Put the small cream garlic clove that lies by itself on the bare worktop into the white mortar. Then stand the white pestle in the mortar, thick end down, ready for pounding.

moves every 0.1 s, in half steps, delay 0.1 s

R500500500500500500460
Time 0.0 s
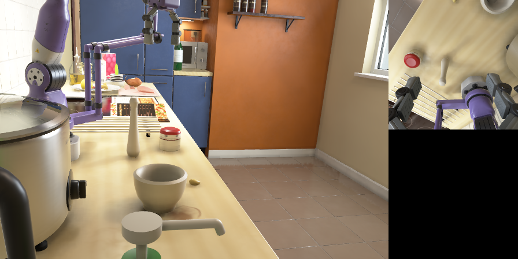C515 R484511442500600500446500416082

R505514497500496500460
R514534490500490500460
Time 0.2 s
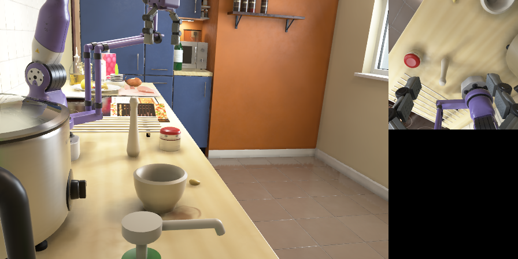C515 R484511442500600500447500415082

R521556483500482500500
R527572479500476500461
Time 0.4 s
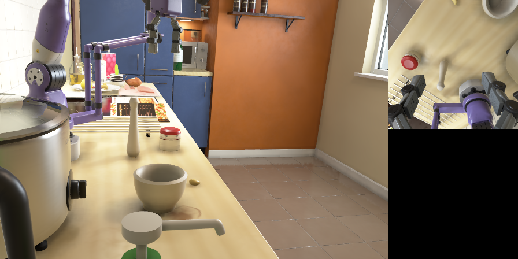C515 R486516441500600500451500413065

R531582478500474500500
R532584476500474498500
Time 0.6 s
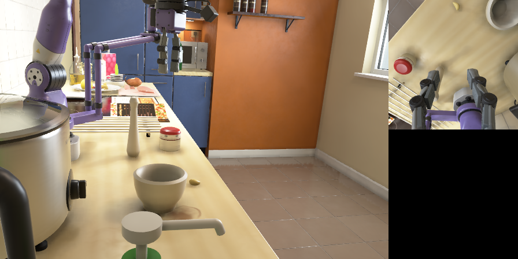C515 R489525438499600500460500409041

R532584474500474498500
R532584474498472500500
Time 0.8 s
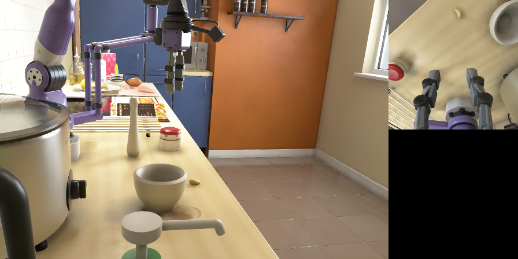C515 R493534436500600501469500405036

R532586476498472500500
R532586476500472498500
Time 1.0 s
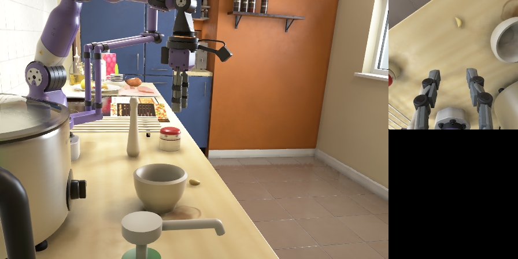C515 R496544433499600500479500402036

R532584476500474498500
R532580476498474498500
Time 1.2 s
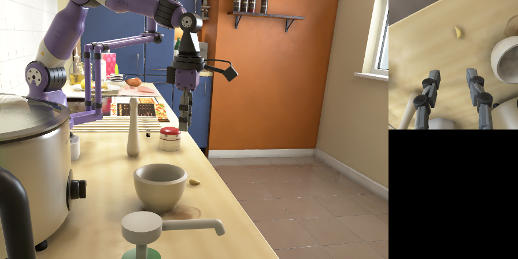C515 R500553430499600501489501401036

R527568479498478498500
R520552485498484498500
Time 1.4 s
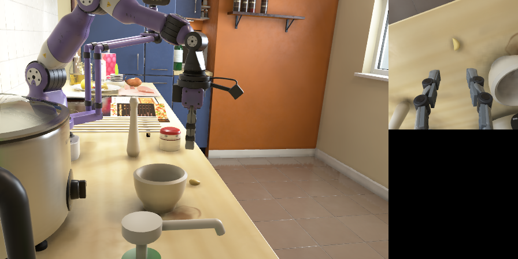C515 R503562428499600500499500400036

R513530492498490498500
R505512497
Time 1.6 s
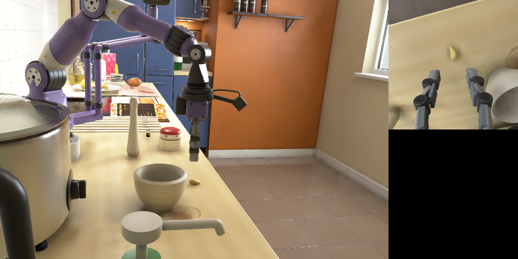C515 R505567426500600500504500400036

hold
R500498500500500500500
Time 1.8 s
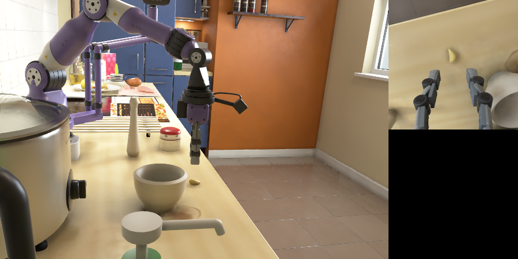C515 R505568426500600500505500400036

hold
hold
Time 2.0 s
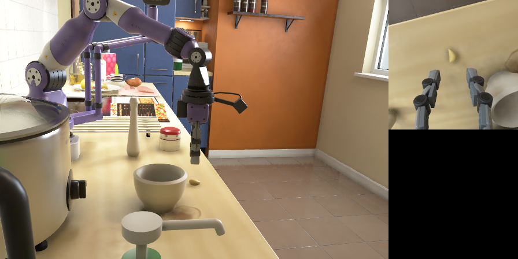C515 R505568426500600500505500400036

R502514500500496500500
R502534502500490500500
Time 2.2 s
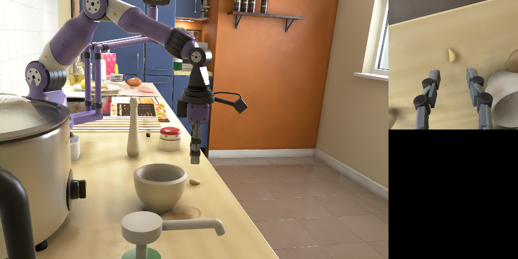C515 R505568426500600500505500400036

R502546502500488500500
R500548502500490500500
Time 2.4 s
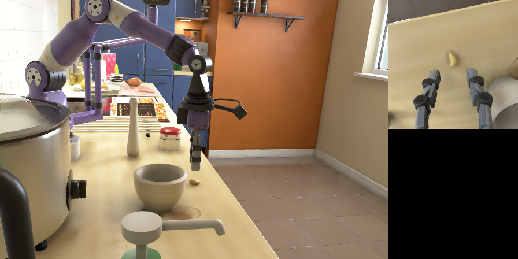C515 R505572426500600500510500400036

R500542500500494500500
R500532500
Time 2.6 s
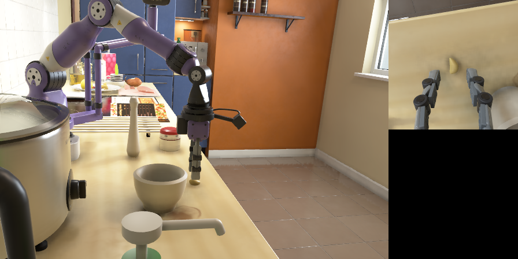C515 R505578427499600500513500401036

R500518500
hold
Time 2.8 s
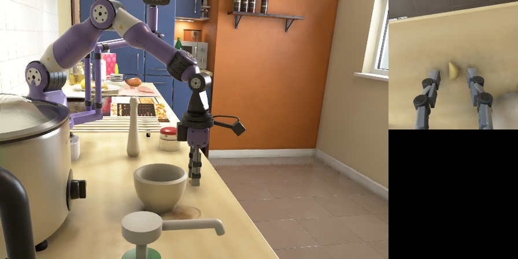C515 R505581427500600500514500401036

hold
R500500500500500500464
R500500500
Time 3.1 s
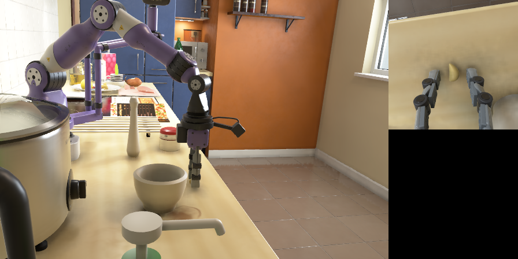C515 R505581427500600500514500401036

hold
hold
hold
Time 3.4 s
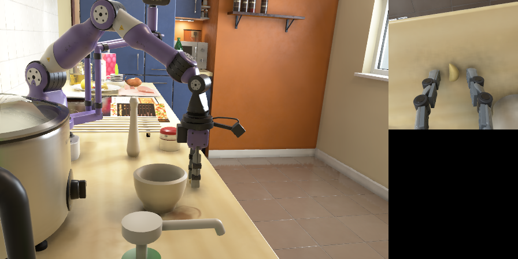C515 R505581427500600500514500401034

hold
hold
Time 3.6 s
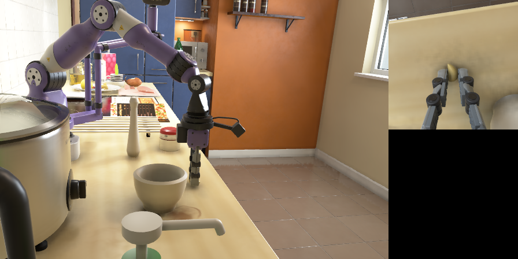C515 R505581427500600500514500401013

hold
R498472498
R495444493
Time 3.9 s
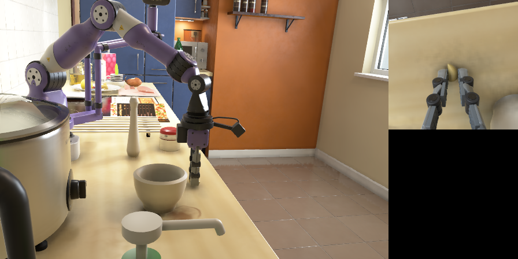C515 R505581427500600500514500401013

R489424480
R479416465
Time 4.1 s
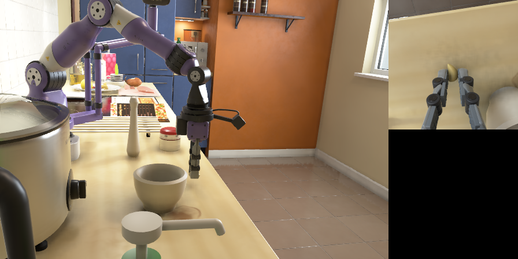C515 R505577426500600500514500401013

R467424447
R457444431
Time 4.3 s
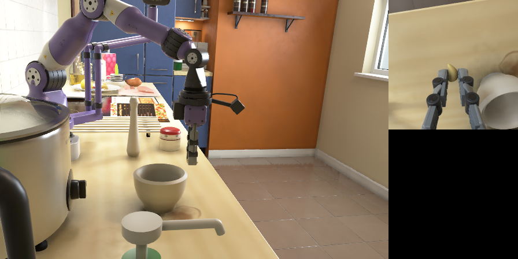C515 R503566422500600500514500401013

R450468420
R451490419
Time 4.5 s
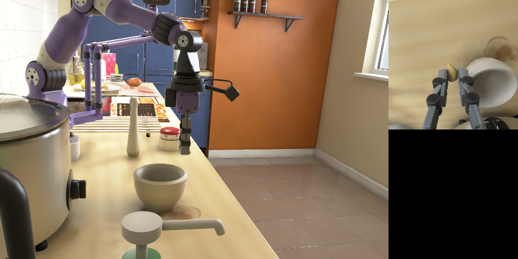C515 R498559415500600500514500401013

R458508436
R472516456
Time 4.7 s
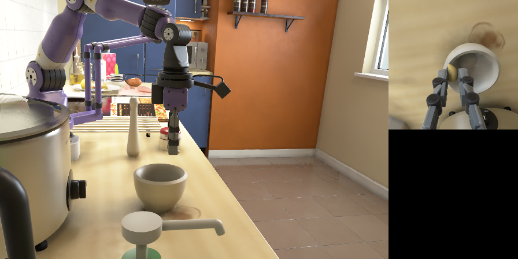C515 R492558406500600501514501401013

R485512478
hold
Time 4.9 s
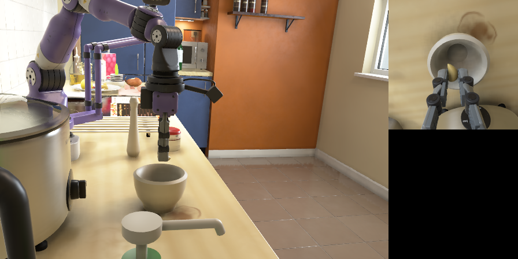C515 R489559401500600500514500401013

hold
hold
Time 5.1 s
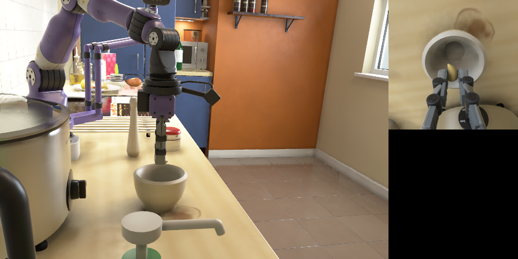C515 R489560400500600500514500401013

R503520496
R503540494
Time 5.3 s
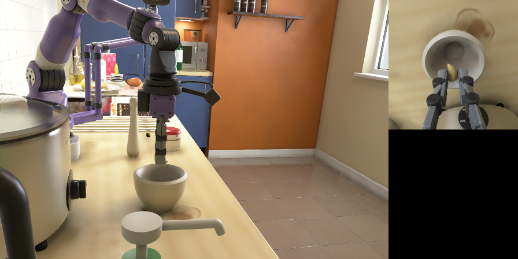C515 R489560400500600500514500401013

R503554496
R502560498
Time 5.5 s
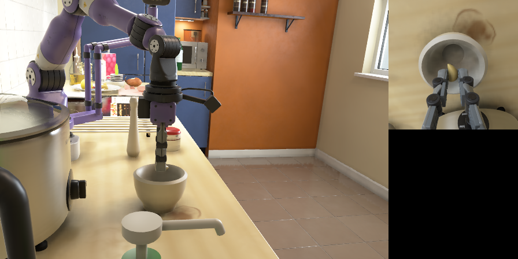C515 R489564400500600500514500401013

R500550500
R500534500
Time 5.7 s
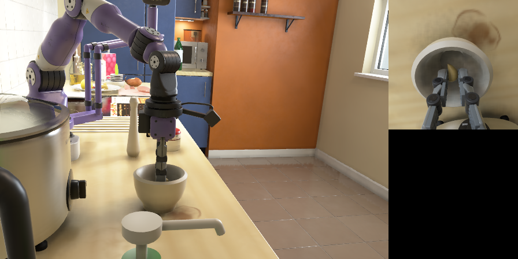C515 R489571399499600500514500401013

R500524500
R500520500500500500510
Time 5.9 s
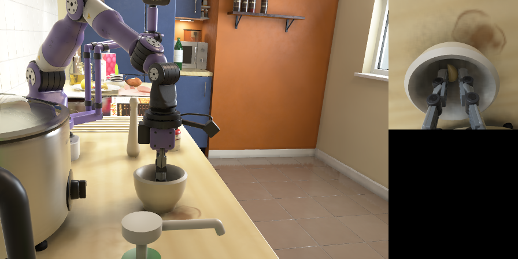C515 R489575399500600500514500401013

R500510500500500500505
hold
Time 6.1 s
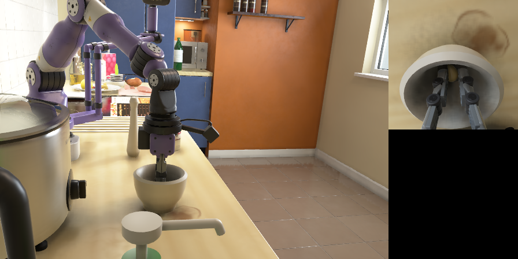C515 R489577399500600500514500401013

R500500500
hold
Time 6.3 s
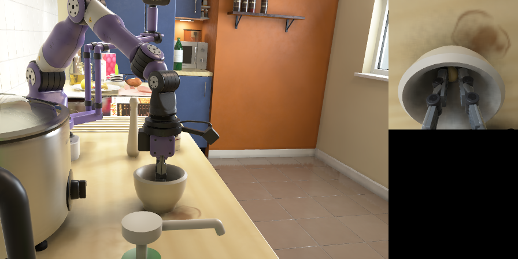C515 R489578399500600500514500401013

hold
hold
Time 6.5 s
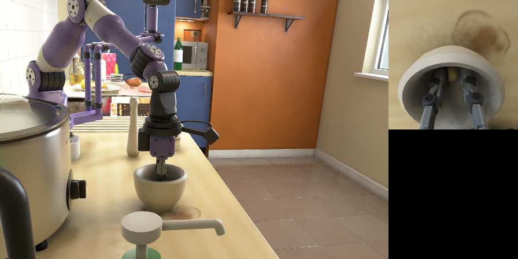C515 R489578399500600500514500401018

hold
R500474502
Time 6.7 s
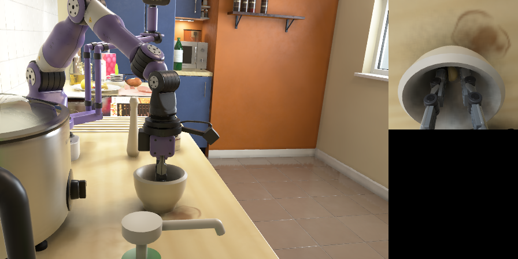C515 R489578399500600500514500401018

R497446504500500500528
R497424508
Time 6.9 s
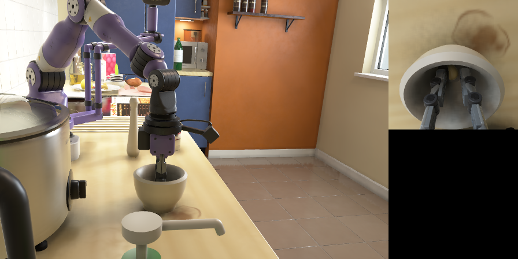C515 R489575400499600500514500401018

R496410516
R492406525
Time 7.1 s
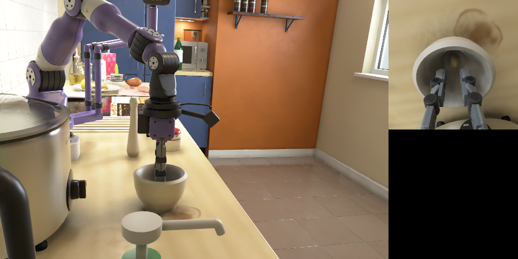C515 R489567400500600500514500401018

R487408535
R481414548
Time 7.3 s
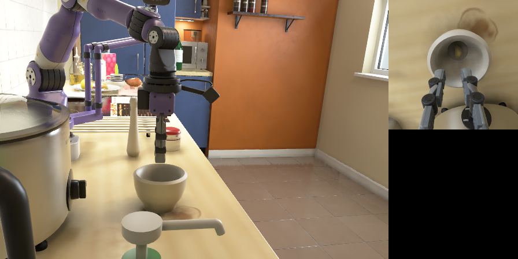C515 R488557403500600500514500401029

R478422560
R476434569
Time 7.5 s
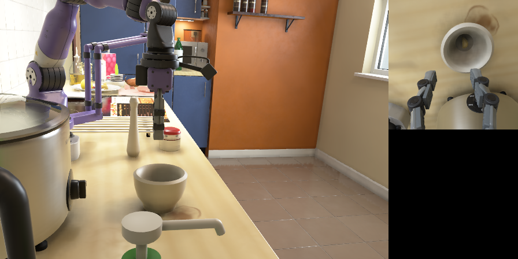C515 R486547408500600500513500401046

R473444577
R468456584
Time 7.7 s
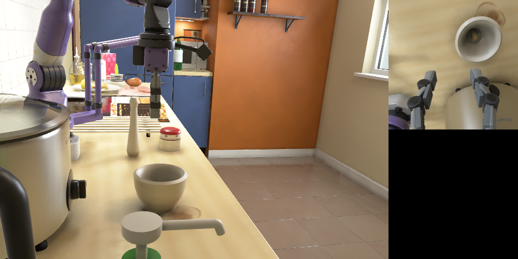C515 R483539415500600499514499401046

R468466588
R467478592
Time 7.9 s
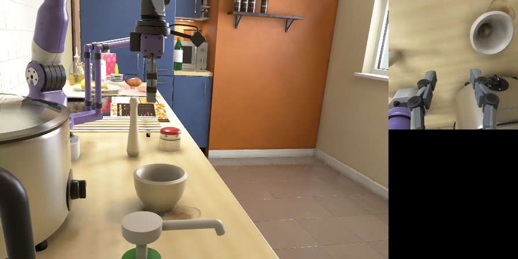C515 R480534425500600499514499401046

R465486594
R465494596
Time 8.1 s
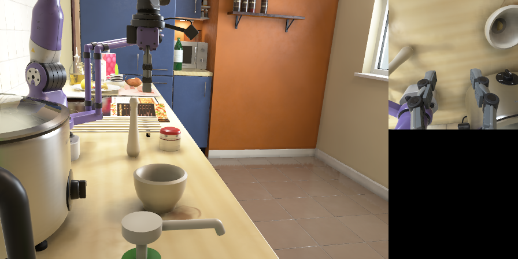C515 R476532435500600499514499401046

R465502596
R465510592
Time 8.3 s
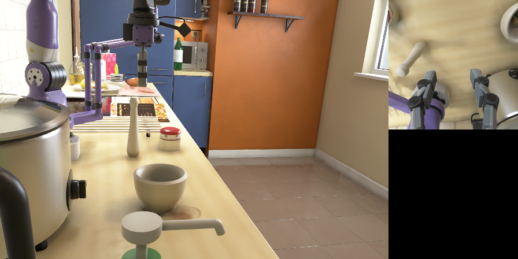C515 R473531445500600499513499401046

R468516586
R474520569
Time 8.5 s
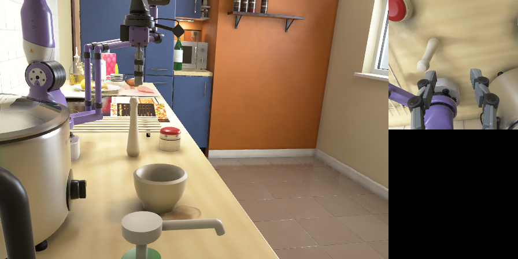C515 R469532455500600499513499401046

R483520548
R492512525
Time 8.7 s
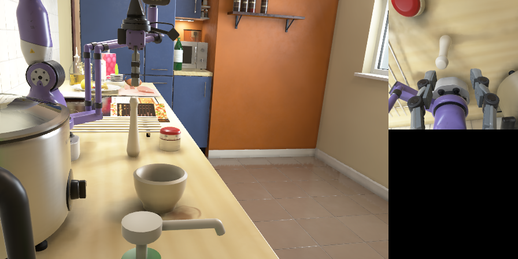C515 R466534463500600499513499401046

hold
hold
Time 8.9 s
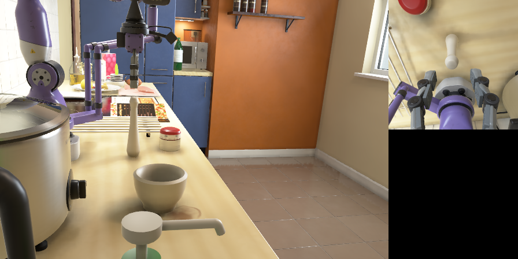C515 R465535466500600499514499401046

hold
R498520502
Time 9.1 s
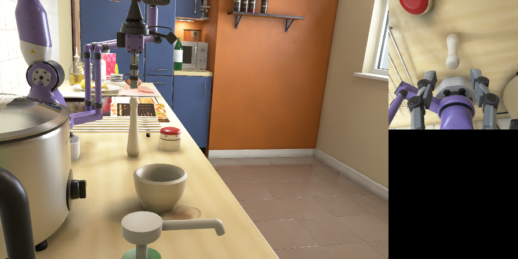C515 R465535466500600500514500401046

R498538502
R498544502
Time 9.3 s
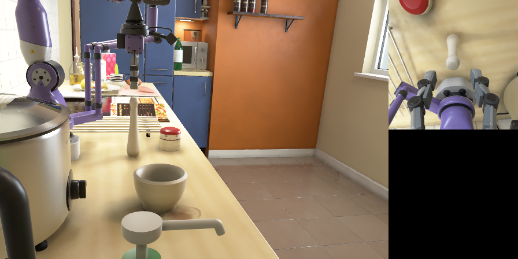C515 R465537466500600500514500401046

R500542502
R500534500
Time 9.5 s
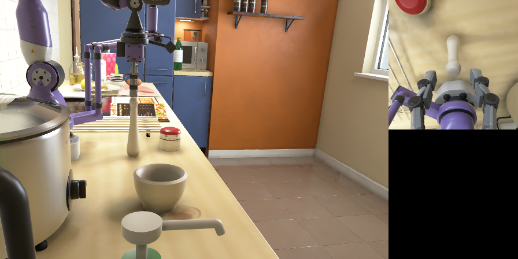C515 R464542467499600500514500401046

R498524500
R498512500
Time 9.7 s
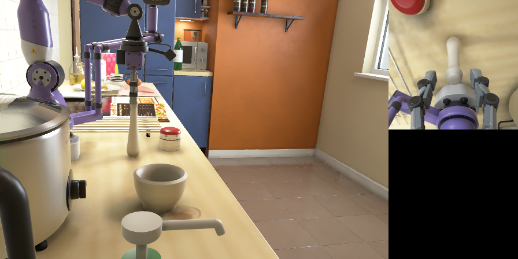C515 R464546467499600500514500401046

R500504500
hold
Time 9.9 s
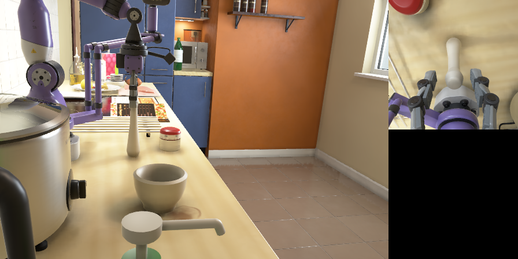C515 R464548467499600500514500401046

R500500500500500500460
R500500500500500500460
R500500500500500500460
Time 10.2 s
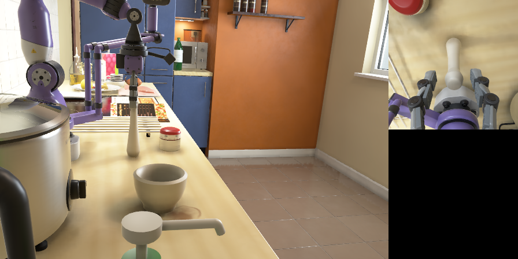C515 R464548467500600500514500401046

hold
R500500500500500500460
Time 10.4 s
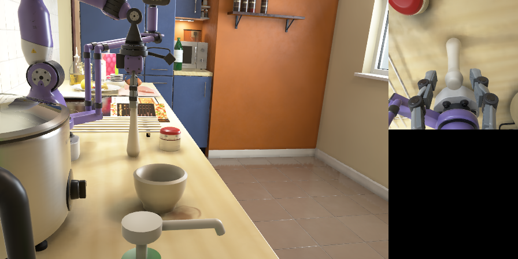C515 R464548467500600500514500401039

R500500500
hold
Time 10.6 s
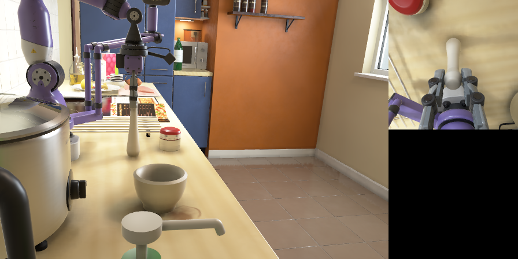C515 R464548467500600500514500401022

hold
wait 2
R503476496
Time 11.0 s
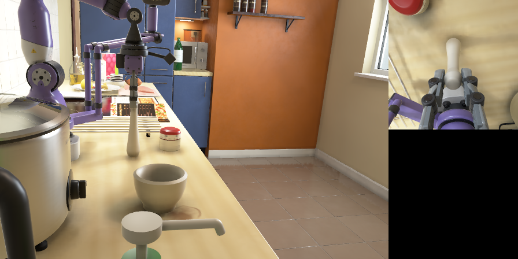C515 R464548467499600500514500401022

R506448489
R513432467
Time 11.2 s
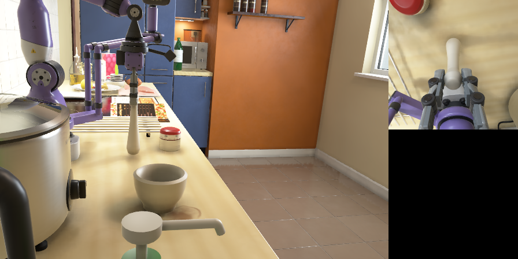C515 R465544466500600500514500401023

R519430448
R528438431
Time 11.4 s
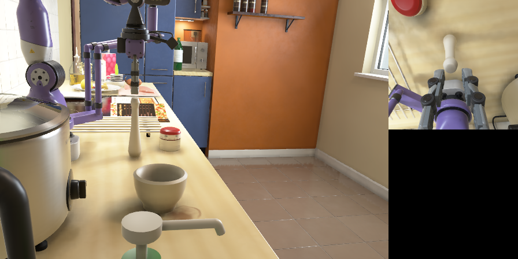C515 R466536462500600501514501401023

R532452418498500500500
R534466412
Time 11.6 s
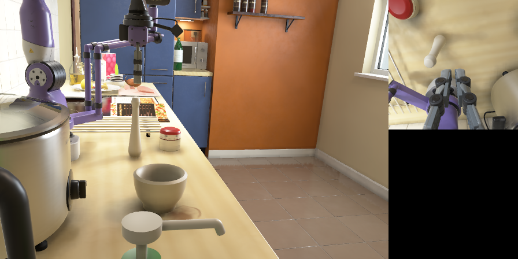C515 R469530453500600501514501401000

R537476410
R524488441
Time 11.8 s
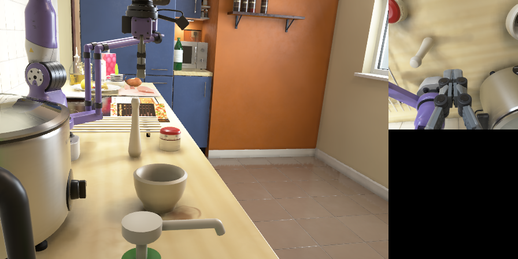C515 R473526443500600501514501401000

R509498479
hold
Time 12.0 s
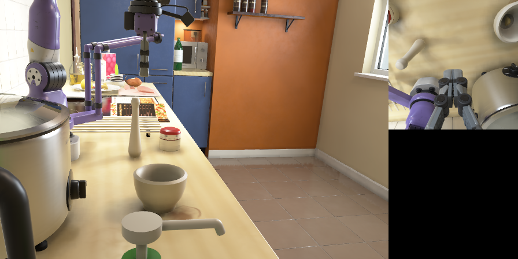C515 R475525438499600501514501401000

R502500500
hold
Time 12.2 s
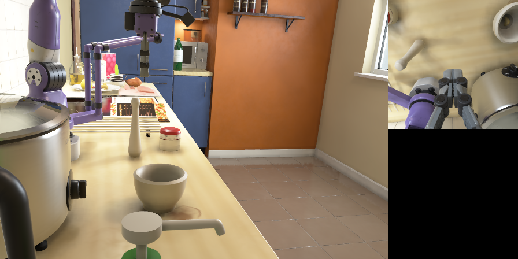C515 R475525438500600500514500401000

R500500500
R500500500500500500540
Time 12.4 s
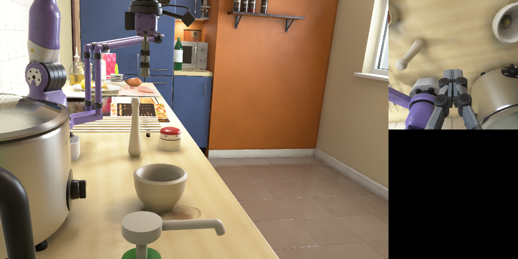C515 R475525438500600500514500401000

R494504513500500500540
R487512535500500500540
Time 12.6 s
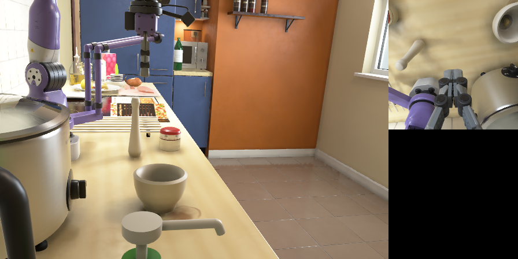C515 R475525439500600500514500401000

R478522556500500500540
R472526573500500500536
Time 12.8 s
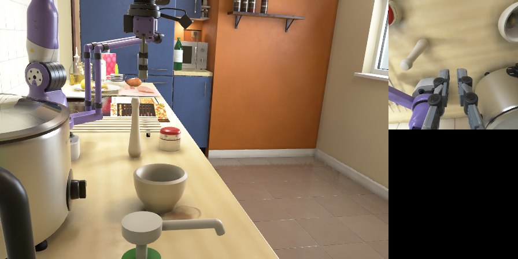C515 R473527443500600500514500401021

R468528582
R468530584
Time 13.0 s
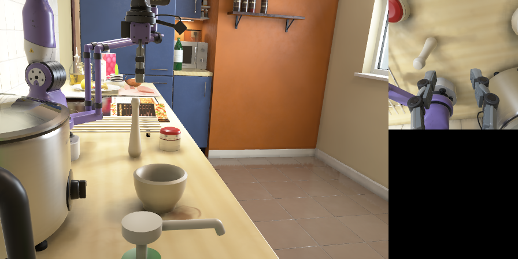C515 R470530452500600499514499401046

R474526571
R480518554
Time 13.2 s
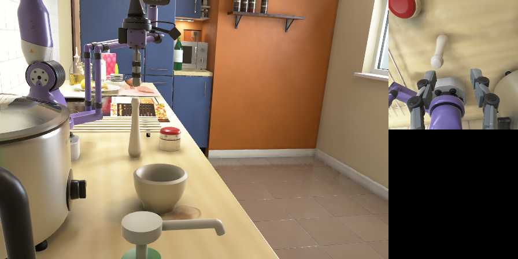C515 R467533461500600499514498401046

R487510533
hold
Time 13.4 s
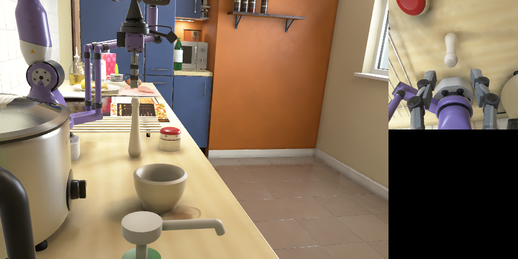C515 R465535466500600499514499401046

hold
R500504500
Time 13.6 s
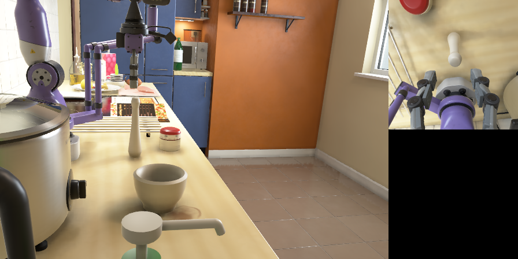C515 R464535467500600499514499401046

R502518498
R506534497
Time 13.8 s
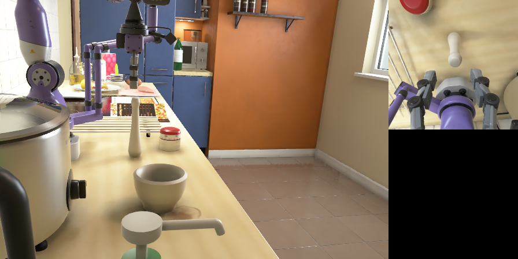C515 R464536467500600500514500401046

R506542497
R502544498
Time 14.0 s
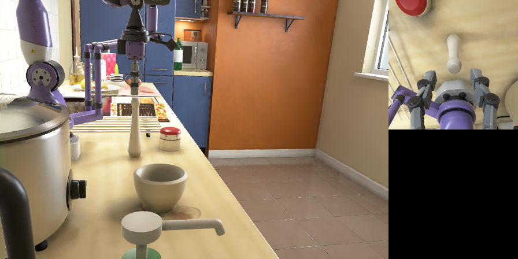C515 R465541466500600500514500401046

R500536500
R500524500
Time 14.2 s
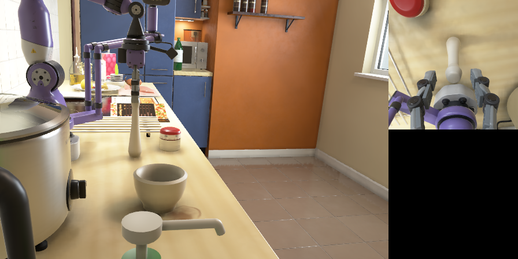C515 R465545466500600500514500401046

R500512500
hold
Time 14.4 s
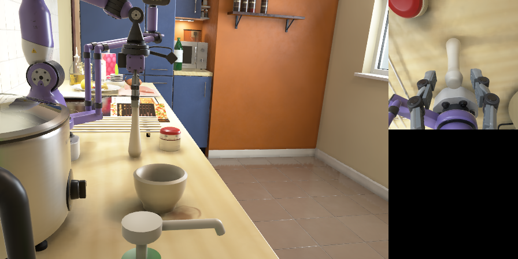C515 R465548466500600500514500401046

hold
R500500500500500500460
R500500500500500500460
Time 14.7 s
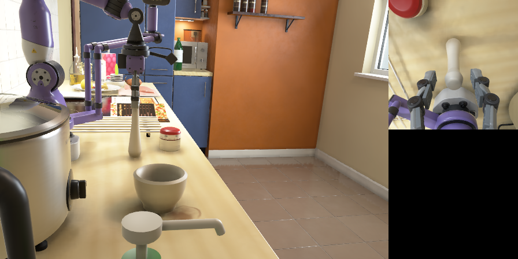C515 R465548466500600500514500401046

R500500500500500500460
hold
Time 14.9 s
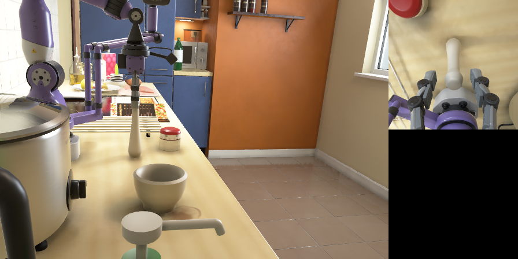C515 R465548466500600500514500401041

R500500500500500500467
hold
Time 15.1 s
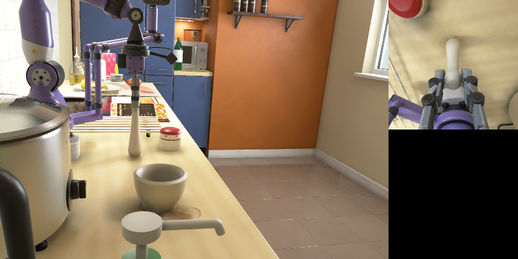C515 R465548466500600500514500401022

hold
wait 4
R501476496
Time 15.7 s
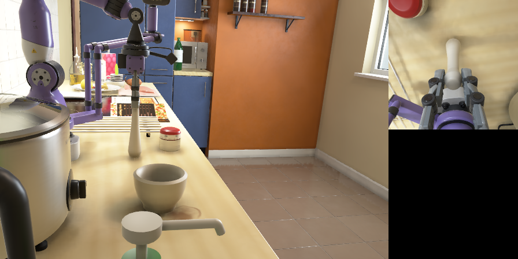C515 R465548466500600500514500401022

R504450488
R512434469
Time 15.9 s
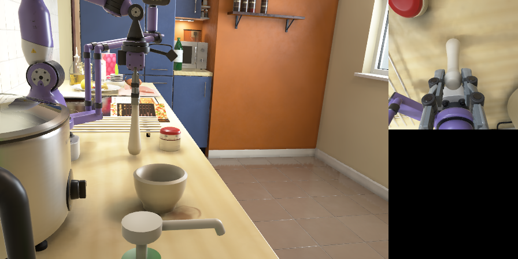C515 R466544465500600500514500401022

R521428448
R526436431
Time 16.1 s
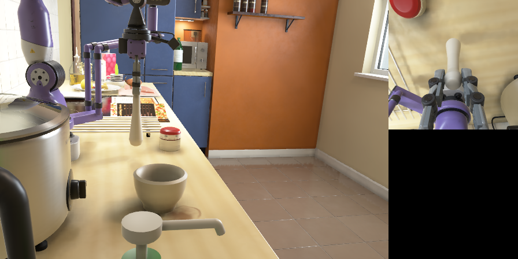C515 R467536461500600500514500401022

R529450419
R532464414
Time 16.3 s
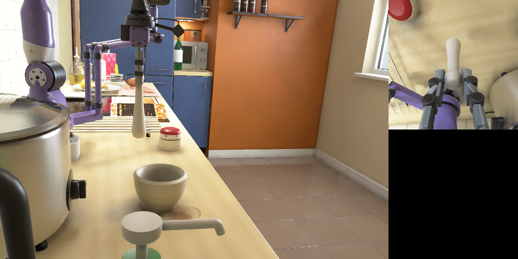C515 R470530453499600501514501401022

R535474410
R537482406
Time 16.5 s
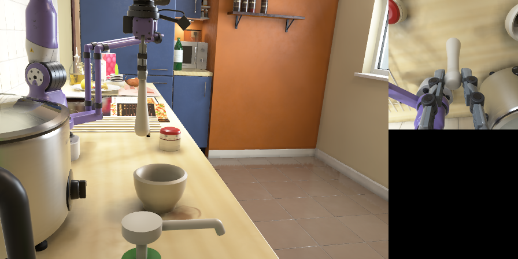C515 R474526443499600501514501401022

R537488406
R537494406
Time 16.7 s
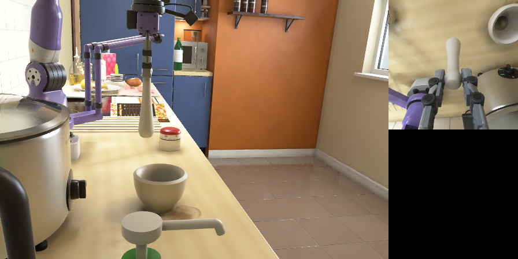C515 R478524433499600501514501401022

R537498406
R535504406
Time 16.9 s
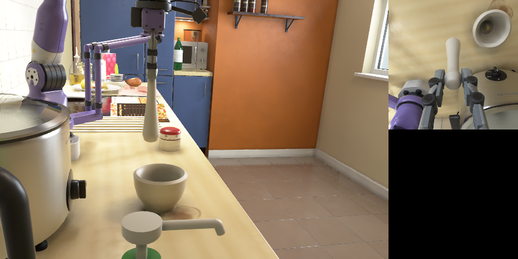C515 R482524423499600501514501401022

R533508410
R526510429
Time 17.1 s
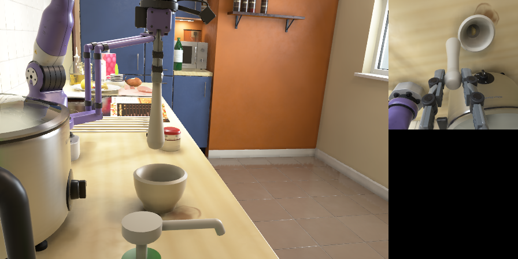C515 R485524413499600501514501401022

R519512450
R510510473
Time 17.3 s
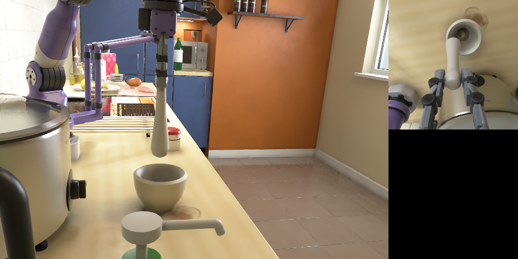C515 R488526406499600501514501401022

hold
hold
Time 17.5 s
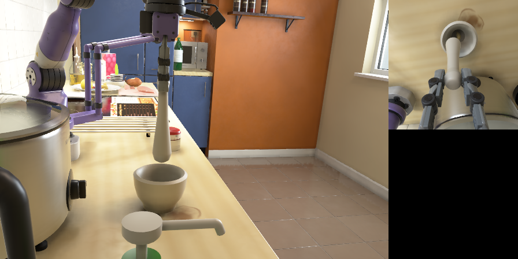C515 R489527404500600500514500401022

hold
R500522500
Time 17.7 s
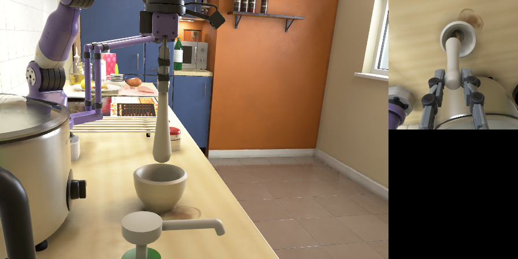C515 R488527403500600500514500401022

R498546500
R498558500
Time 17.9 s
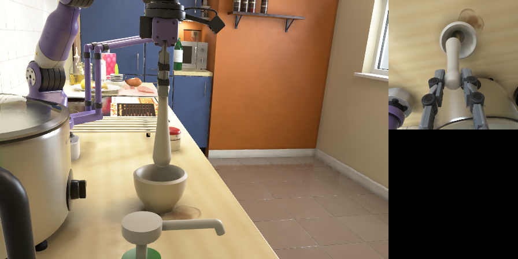C515 R488530403500600500514500401022

R498560500
R498544498
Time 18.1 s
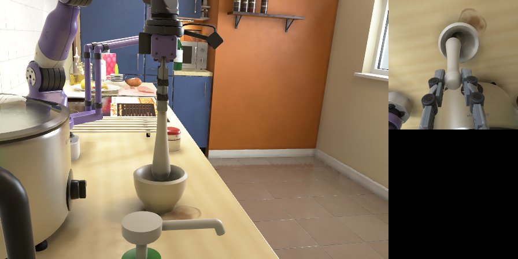C515 R488537403500600500514500401022

R500526498
R501514496
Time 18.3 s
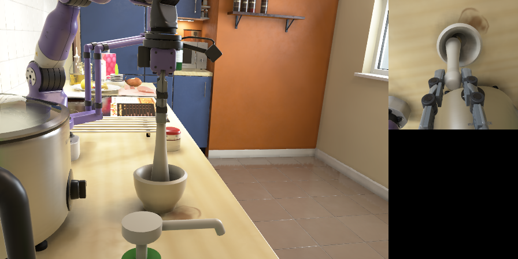C515 R488541403500600500514500401022

R501512494
R501512494
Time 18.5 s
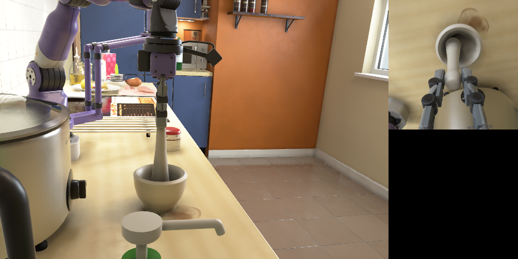C515 R488543403500600500514500401022

R501510494
hold
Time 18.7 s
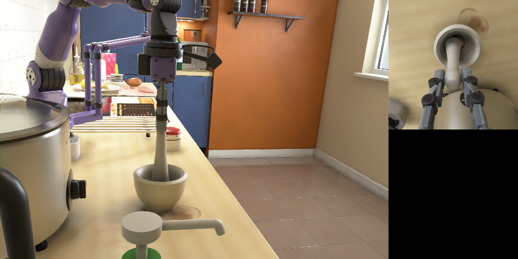C515 R488544402500600500514500401022

hold
R500500500
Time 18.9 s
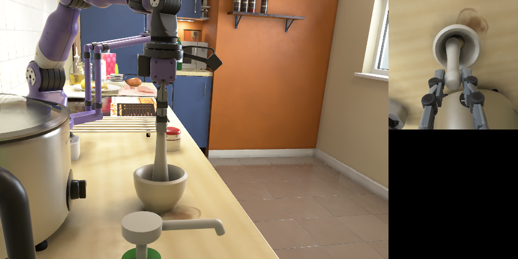C515 R488545402500600500514500401022

hold
R500502500500500500528
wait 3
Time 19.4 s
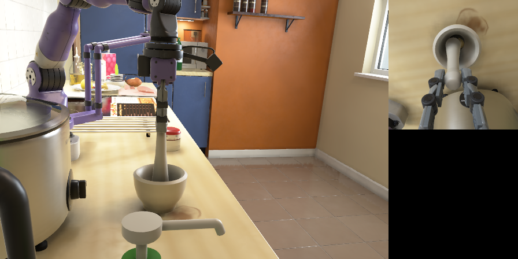C515 R488545402500600500514500401022

hold
hold
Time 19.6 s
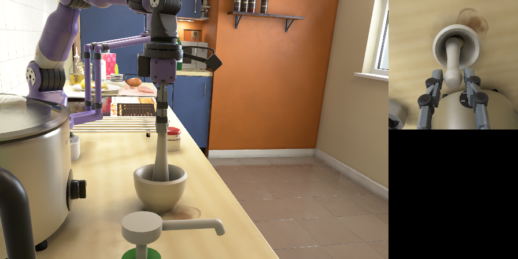C515 R488545402500600500514500401037

R500496500
R500480500
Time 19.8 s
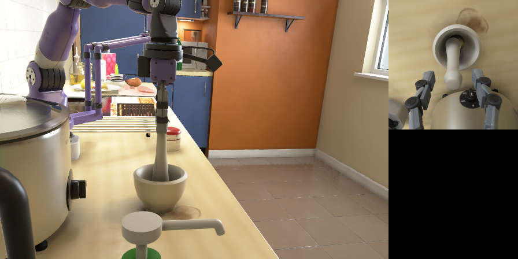C515 R488545402500600500514500401050

R500460500
R500440500
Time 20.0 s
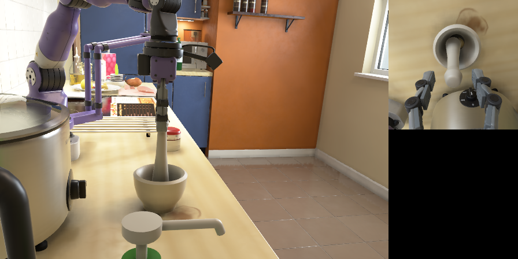C515 R488543402500600500514500401050

R500426500
R500424500
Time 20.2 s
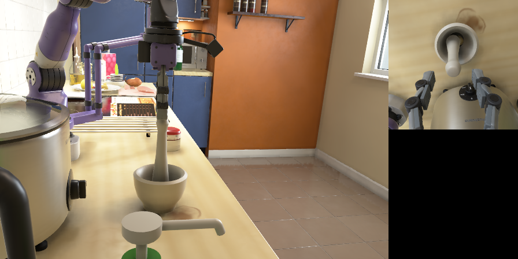C515 R488537402500600500514500401050

R500428500
R500444500
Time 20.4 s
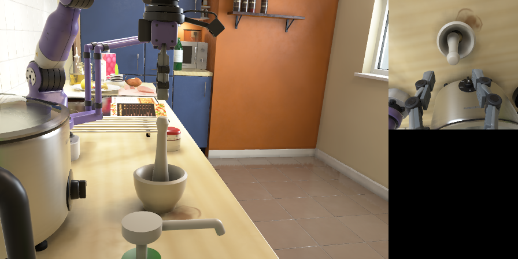C515 R488528402500600500514500401050

R500462500
R500480500
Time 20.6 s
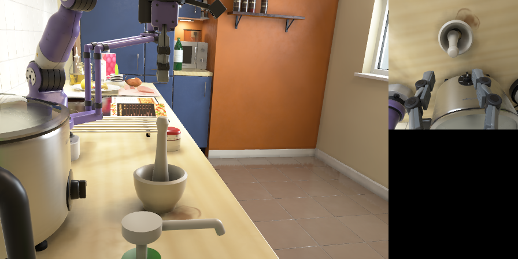C515 R488521402500600500514500401050

hold
hold
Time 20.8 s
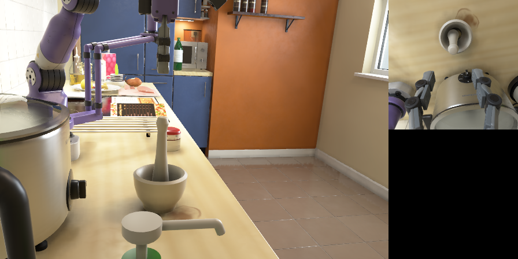C515 R488519402500600500514500401050

hold
hold
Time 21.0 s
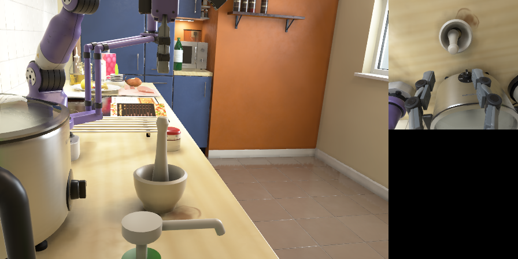C515 R488519402500600500514500401050

hold
hold
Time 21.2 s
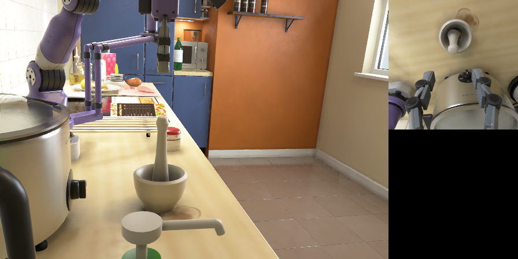C515 R488519402500600500514500401050

hold
hold
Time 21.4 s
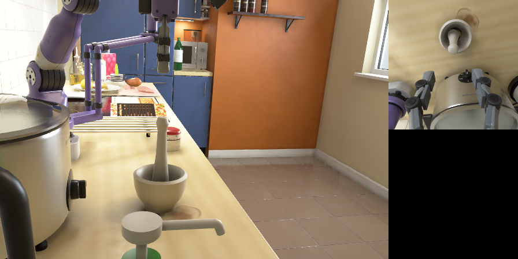C515 R488519402500600500514500401050

hold
hold
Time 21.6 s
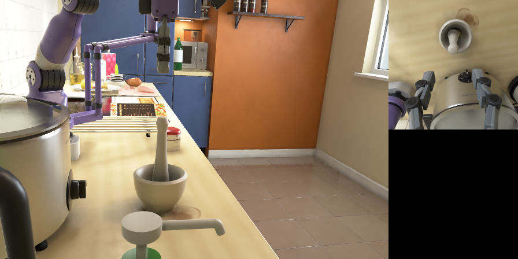C515 R488519402500600500514500401050

done
